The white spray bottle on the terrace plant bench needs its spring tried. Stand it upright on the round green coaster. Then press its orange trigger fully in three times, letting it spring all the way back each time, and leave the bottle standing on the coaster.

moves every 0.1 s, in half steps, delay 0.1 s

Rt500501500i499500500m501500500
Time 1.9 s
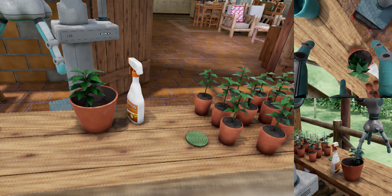C530 R425547383500600500588500548185t500394679i591553679m409553679e416432480

R508496504500506500500t500512500i490494500m510494500
R518490509499512498500
R530484513499520496500t500510499i491495499m509495499
R542480517499530496500t500507499i491495499m509495499
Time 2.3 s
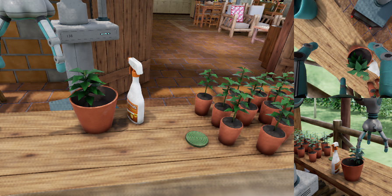C530 R428546384501600500591499542169t500406679i581547679m419547679e417431481

R547478520499534496500t500506500i490494500m510494500
R550480521500532494500t500506500i490494500m510494500
R550486521500532494500t500506500i489494500m511494500
R551488520498534494500t500507500i490494500m510494500
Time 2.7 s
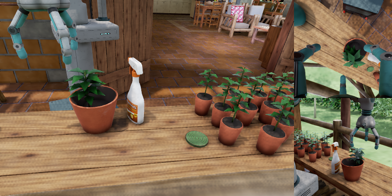C530 R437542388504600498598497521148t500413679i571541679m429541679e419428486

R550492523498534494500t500508500i490494500m510494500
R552494522500532494500t500509500i490494500m510494500
R552496522500532494500t500509500i490494500m510494500
R552498522498534494500t500509500i496498500m504498500
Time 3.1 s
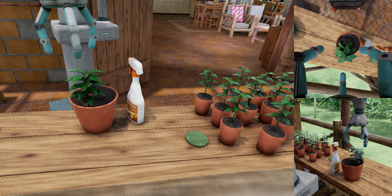C530 R451540393507600495599492492118t500425679i557533679m443533679e421426491

R552498522498534494500t500509500i496498500m504498500
R550500523500532494500t500510500i497498500m503498500
R550500523500532494500t500503500i495497499m505497499
R552502522498534494500t500513499i480488496m520488496
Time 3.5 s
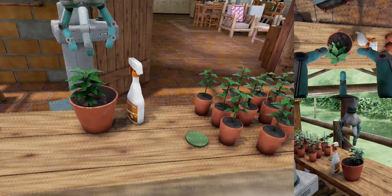C530 R462540398510599492593488466102t500437679i551530679m448530679e423424495

R552502522498534494500t500504500i496497500m504497500
R552500522500532494500t500517497i485492496m515492496
R552500522500532494500t500498501i510506502m490506502
R553502524499534496500t500496501
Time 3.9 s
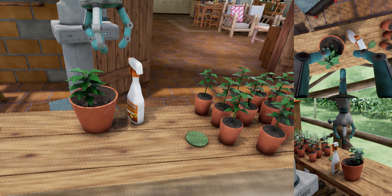C530 R474540403511599488581484444072t500450677i538522676m462522676e426424498

R552502522498534494500
R552502522498532494500
R548502522498530494500
R540502518499526496500
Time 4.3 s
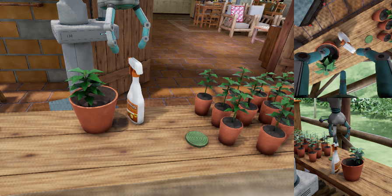C530 R486541408511598484564481425096t500442679i550529679m450529679e429424502

R530502513501520496500
R522500509501514496500
R515500506499508498500
hold
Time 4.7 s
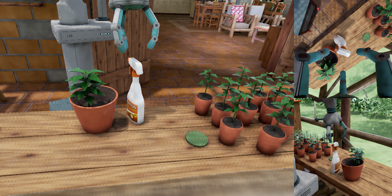C530 R492541411511598482552479417096t500442679i550529679m450529679e431424503

hold
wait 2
R498518501t500505500i496497500m504497500
R498538501
R496548501t500505500i495497500m505497500
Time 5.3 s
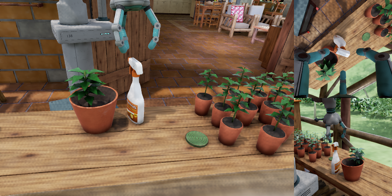C530 R492542411511598482551479417094t500444679i549528679m451528679e432424503

R498542501499498498500t500501500i499500500m501500500
R500534500t500509498i489494497m511494497
R500522500t500501500i498499500m502499500
R500510500t500511497i486492496m514492496
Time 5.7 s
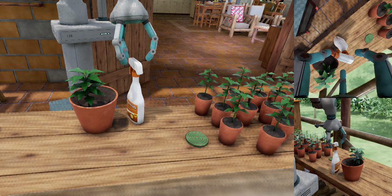C530 R492552411511598482552479417081t500450679i544525678m456525678e434427500

Rt500498501i503502501m497502501
R500500500
hold
Ri491495501m509495501
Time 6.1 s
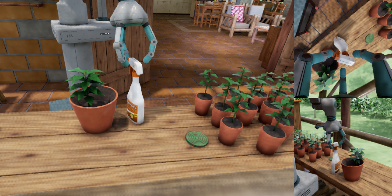C530 R492553411512598482552479417071t500454678i538522678m462522678e435427500

Ri490494501m510494501
Ri489494501m511494501
Ri492495500m508495500
hold
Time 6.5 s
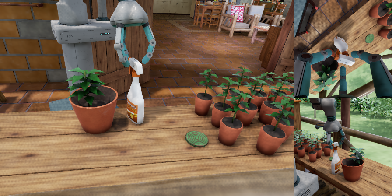C530 R492554411512598482552479417064t500450679i533519680m467519680e435427500

hold
hold
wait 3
R500500500t500505500i495497500m505497500
R502502499501502502500
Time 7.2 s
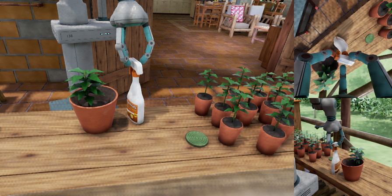C530 R492554411512598482552479417056t500450679i527516679m473516679e435427500

Rt500505500i494497500m506497500
Rt500506500i494497500m506497500
Rt500505500i494497500m506497500
Rt500506500i494497499m506497499
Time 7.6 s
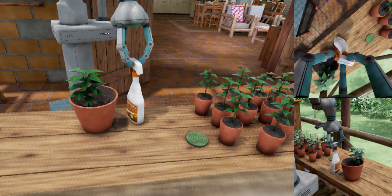C530 R492554411511598482551479417042t500457679i521512680m479512680e435428499

Rt500506500i497498499m506497499
Rt500504499i494497497m506497497
Rt500511496i484491491m515491491
Rt500518492i476486484m523487484
Rt500514494i480489488m519489488
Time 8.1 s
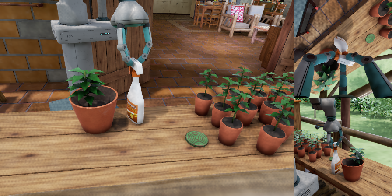C530 R492554411510598482551480417033t500462679i518510679m483510679e435428499

hold
Ri481490489m518490489
hold
hold
R499496498
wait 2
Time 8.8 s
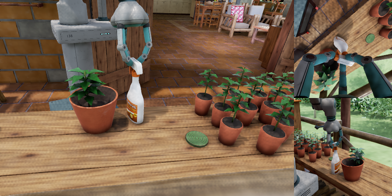C530 R492554411510598483551480417032t500462679i517509679m483509679e435428499

hold
hold
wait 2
R500482500500498500500
R504468499m519491489
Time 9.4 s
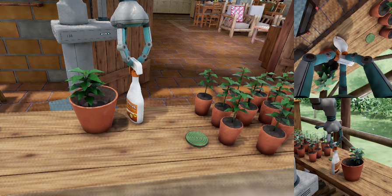C530 R492554411510598483552480417032t500462679i517509679m483509679e435428499

R523460488499496498500t500515494i480490488m520491488
R542462479500494500500t500517493i478488485m523489485
R559470469500494500500t500518493i475486483m525487483
R572482463499494498500t500519492i474486481m526486482
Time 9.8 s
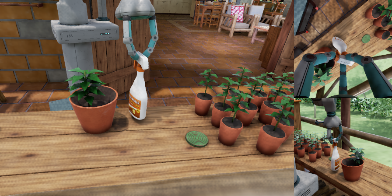C530 R498547407511598484555480418031t500463678i517510679m483510679e436428499

R575490461499494498500i474486482
R575490459497492499500
R575492459497492499500
R575494459497494499500
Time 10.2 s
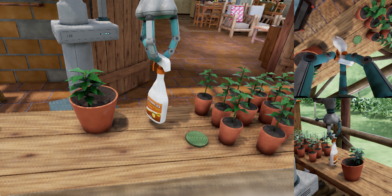C530 R515546399512598484559480422031t500463678i517510679m483510679e446437491

R577494461499494498500
R575494461499492498500
R566496465497494499500
R560494466497494497500
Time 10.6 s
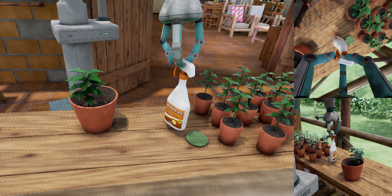C530 R532546390512598485563481425031t500463678i517510679m483510679e457452484

R555492470
R545494476499496498500
R538496481499496498500
R530498483
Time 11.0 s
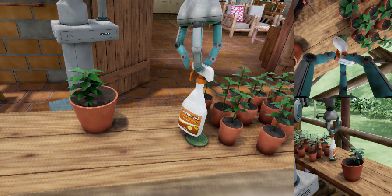C530 R542546384513598486565481427031t500463678i517510679m483510679e465469478

R521504486497498499500
R512506492
R507502495499498498500
hold
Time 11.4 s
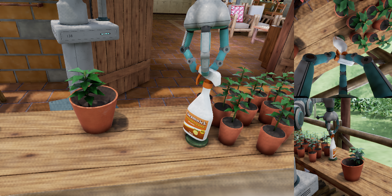C530 R546549382513598485566480428031t500463678i517510679m483510679e469483475

hold
hold
hold
hold
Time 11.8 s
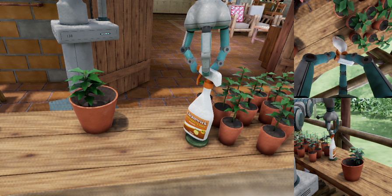C530 R547548382514598486566480428031t500463678i517510679m483510679e469485475

R499496498
Rt500518493i473487482m527487482
hold
hold
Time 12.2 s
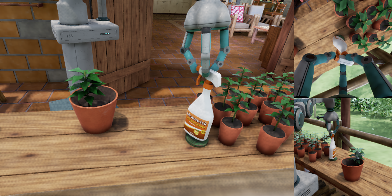C530 R547549382514598486566480428031t500463678i517510679m483510679e469485475

R503498501496500499500
R501504504492500496500
R498506507492500496500
R498506505495500498500
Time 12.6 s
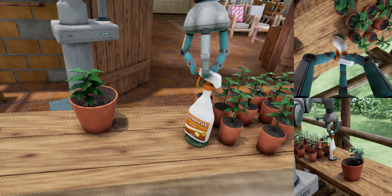C530 R547550382515597482566477429031t500463678i517510679m483510679e468478477

R499506503
R500502500497500499500
R500500500
hold
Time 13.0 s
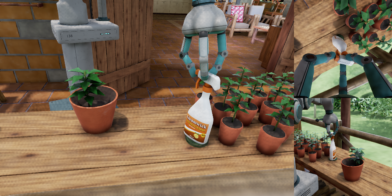C530 R547552383516597481566475429031t500463678i517510679m483510679e467473478

hold
Rt500494500i496498496m505498496
Rt500487501i505503500m495503500
Rt500486501
R500498500t500486501i504505500m496505500
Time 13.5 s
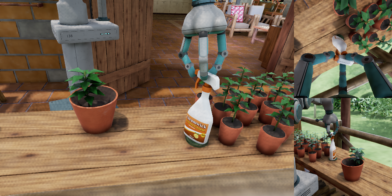C530 R546552383516597481566475429037t500457678i519509678m482509678e467473478

R500506500t500487500i505504499m496505499
Rt500493499i507504500m495505499
Rt500498500i507504502m492504501
Rt500499500i506503501
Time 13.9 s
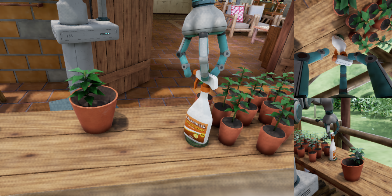C530 R547552383516597480566475429056t500442679i523514678m477515678e467473478

Rt500498501
Rt500497500m498501500
hold
Ri501500500
Rt500499500m499500500
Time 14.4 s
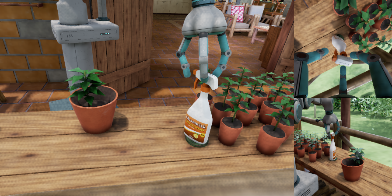C530 R547553383516597480566475429070t500438679i531518679m469518679e467473478

hold
hold
R499498503
hold
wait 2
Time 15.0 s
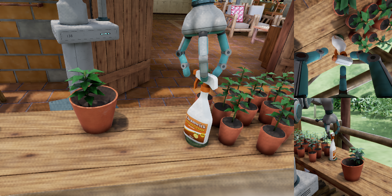C530 R547552383516597480566475429070t500438679i531518679m469518679e467472479

hold
R502512493502500499500t500505500i495497500m505497500
R504524488
R504532488502502499500t500505500i495497500m505497500
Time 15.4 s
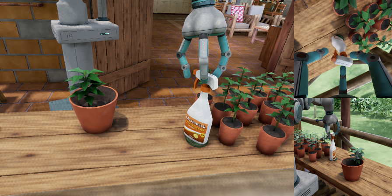C530 R547554382516597481566475429065t500440679i529517679m471517679e467474478

R507528489501502497500t500505500i495497500m505497500
R506524492t500505500i495497500m505497500
R504514494t500505500i495497500m505497500
R503506497t500505500i495497500m505497500
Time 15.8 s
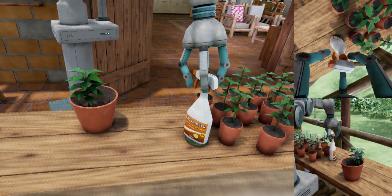C530 R548560380517597482565475428051t500446679i523513679m477513679e468483476

Rt500505500i495497500m505497500
Rt500505500i495497500m505497500
Rt500505500i499499499m503498499
Rt500502500i496498498m504498498
Rt500503499i494497497m506497497
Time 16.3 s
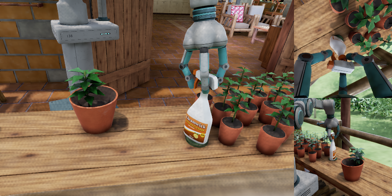C530 R548561380517597482565475428042t500452679i519511680m481511680e469484475

hold
Ri494497497
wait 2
R502502499t500510497i486492492m513493492
R503506497t500520493i475486483m525486483
R503508497t500530488i465480472m535480472
R501508497m535482473
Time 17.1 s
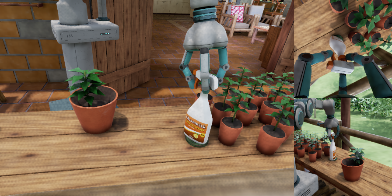C530 R549561380517597482565475428036t500455678i517508678m483508678e469486475

R500506500t500523490i465486475m535486475
R498506501i465488476m534488476
Rm535489476
Ri465488476
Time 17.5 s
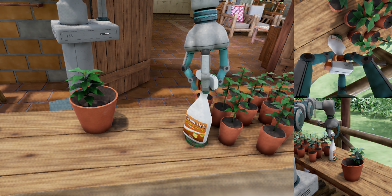C530 R549562379517597481565474429030t500460677i517505676m483505676e469488475

Rt500509502
Rt500509503i477493487m522492487
Rt500510502m522493487
Rt500511500
Rt500510500i477493487
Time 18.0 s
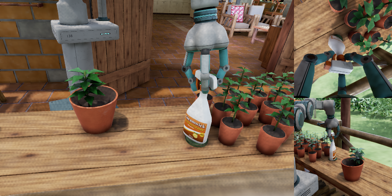C530 R549561379517597481565475428031t500460682i517505677m483505677e469488475

Rt500510500m523493487
Rt500510500i481494490m519494490
hold
hold
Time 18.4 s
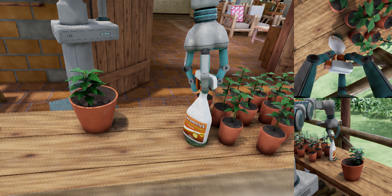C530 R549561379517597482565475428031t500461685i517505677m483505677e469489475

hold
Rt500520493i498504501m502504501
Rt500525490i492500497m508501497
Rt500528489i486495493m514495493
Rt500524490i482487489m518487489
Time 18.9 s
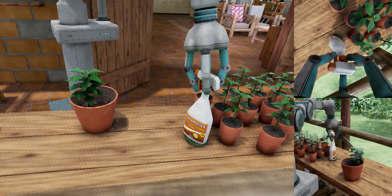C530 R549562379517597482565475428030t500468682i518512679m482512679e469488475

Rt500522491i483487490m517487490
Ri484488490m516488490
Rt500499498
Rt500496499i490493495m510493495
Rt500496499
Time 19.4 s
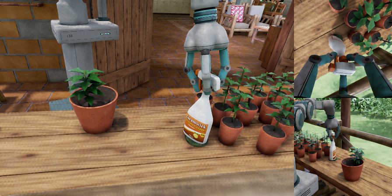C530 R549562379517597481565475428030t500467683i518510678m483510678e469488475

Rt500496499i489498496m510498496
Rt500496498i489497495
Rt500496498
Rt500496498i491498496m509498496
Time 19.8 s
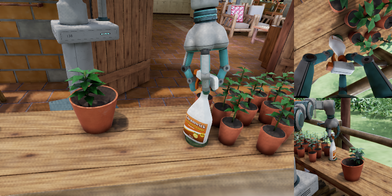C530 R549562379517597482565475428038t500453682i518509678m482509678e469488475

hold
hold
Rt500489500
Rt500488501
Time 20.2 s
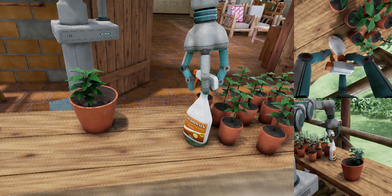C530 R549562379517597482565475428041t500448681i518508678m482508678e469488475

Rt500488501
Rt500493500i496498498m504498498
Rt500506497i504502502m496502502
R499498503t500502497
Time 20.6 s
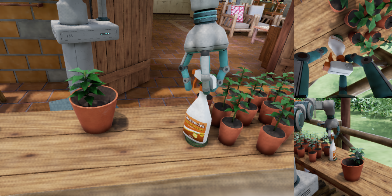C530 R549562379517597482565475428046t500434681i514508677m486508677e469489475

R497494503t500505498
R497490503t500505500
R497492503t500505500
R499492503t500505500
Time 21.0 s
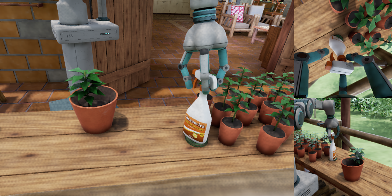C530 R548561380517597482565475428047t500442679i518510679m482510679e469486475

Rt500505500
Rt500505500
Rt500505500
Rt500505500
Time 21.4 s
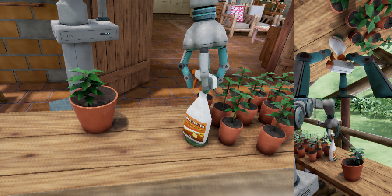C530 R548561380517597482565475428043t500448679i518511679m482511679e469484475

Rt500501500i498499499m501499499
R500500500t500502499i495497497m505497497
R501502497t500512496i484490490m516490490
R503506497t500524492i473484481m527484481
R503508497t500532488i466480472m534480472
R501508497t500528489i467483474m533483474
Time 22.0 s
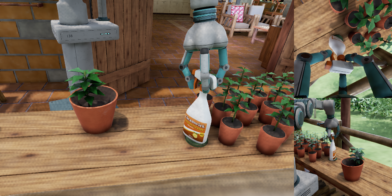C530 R549561379517597482565475428035t500453678i515507677m484507676e469486475

Rt500523490i467487476m533487476
hold
Ri467488476m533488476
hold
hold
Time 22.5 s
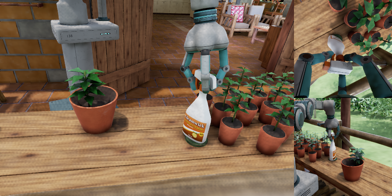C530 R549562379517597481565474428029t500457677i514505675m485505675e469488475

R500502500500500500500
R503500497
R504500494499500498500i467488476m534489476
R504500494
R503500497i466488475
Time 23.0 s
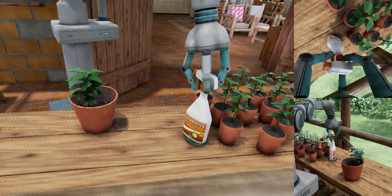C530 R550562378518596481565473429029t500458676i514505675m485505675e469489475

hold
hold
R496498506t500518493i469490479m531490479
R487496513501500502500t500512496i475494485m525494485
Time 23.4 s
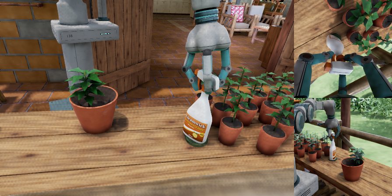C530 R550562378518596481565473429029t500459676i514506676m485506675e469492474

R487494513t500506498i481498491m519499491
R491492511503500501500t500499500i488502496m512503496
Rt500499500i491501497m508502497
Rt500501500i494499497m506499498
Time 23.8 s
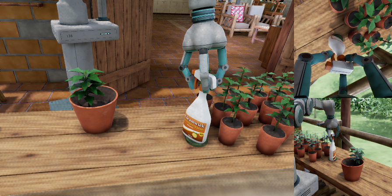C530 R548561380518597481565474429036t500453678i515510678m485511677e468482476

Rt500501500i496497498m504497498
Rt500501500i497497498m503497498
Rt500501500i498497499m502498499
Rt500501500i498498499
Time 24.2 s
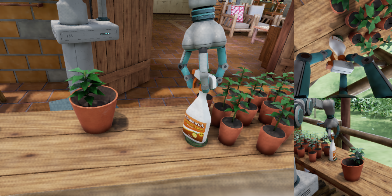C530 R548561380517597482565475428041t500450678i516511679m483511679e468482476

Rt500503499i495497497m505497497
R499502498t500514497i484490490m516490490
R501506497t500525492i472483479m528483479
R503508497t500531488i466480472m534480472
R503508497t500526489m533483474
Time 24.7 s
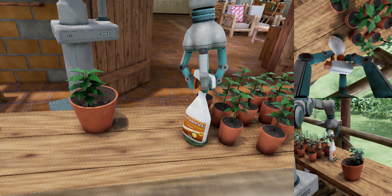C530 R548561380517597482565475428033t500455678i514508677m485508677e468483475

Ri468486475m532486476
Rm532487476
hold
Ri468487475m533487476
Rt500520492i470489479m530489480
R497502503t500514495i476493485m524493486
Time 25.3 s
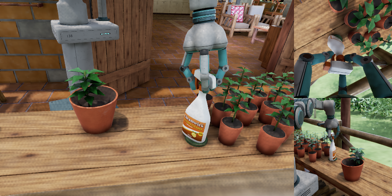C530 R549562379518597481565474428029t500458677i514506676m486506675e469485475

R496498506t500507497i483497491m517497491
R496496506t500501499i490500496m511501496
R496492506t500498500i493501498m507502498
Rt500499501i495500499m505501499
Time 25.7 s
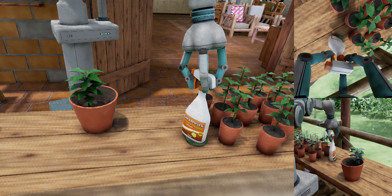C530 R548562380518597481565474428034t500454677i514509677m485509677e468482476

Rt500501500i496498498m503499498
Rt500501500i498498499m502498499
Rt500501500m502498499
Rt500501500i499498499m501498499
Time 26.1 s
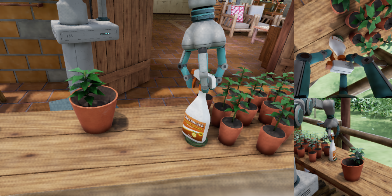C530 R548561381517597482565475428041t500449678i516511679m483512678e468482476

Ri499498499m501498499
Rt500501500i500498499
Rm501499499
R500498500t500501500i500499500
R500496500t500501500i499500500m500501500
R498494501t500498500i501501500m498501500
R498494501t500496500i503502500m496502500
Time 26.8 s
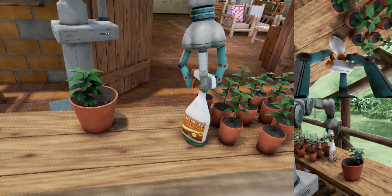C530 R548561381517597482565475428043t500448679i517511679m482512679e468481476

R500492500t500489500i515508500m485508500
R499494503t500479500i537521498m466519499
R497490503t500470500i541523499m461522500
R497482503t500470500i538521499m463521500
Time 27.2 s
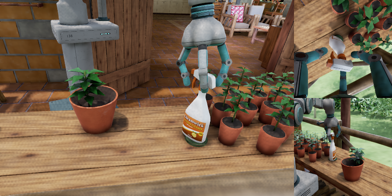C530 R547559381517597482565475428091t500431679i541525679m459524679e468479476

R495464504i522512500
R494446506t500494500
R494432506t500504500
R496422506t500508500
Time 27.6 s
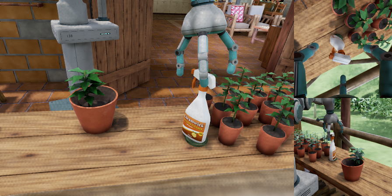C530 R546550382518597481565474428150t500408679i570541679m431541679e466474477

R496426506t500509500m499500500
R495442504
R497464503
hold
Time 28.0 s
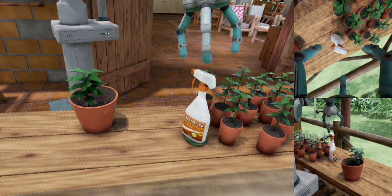C530 R545535383518597481565474428144t500417679i570541679m430541679e465468479

R500498500
hold
hold
hold
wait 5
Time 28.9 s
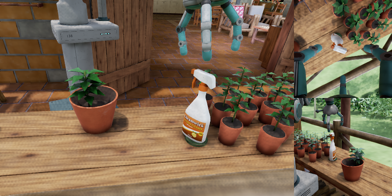C530 R545535383517597482565475428144t500418679i570541679m430541679e465468479

R500498500
hold
hold
hold
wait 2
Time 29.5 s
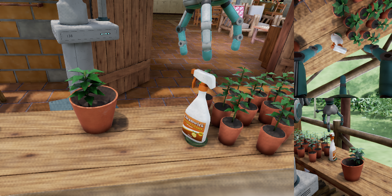C530 R545535383517597482565475428144t500418679i570541679m430541679e465468479

done
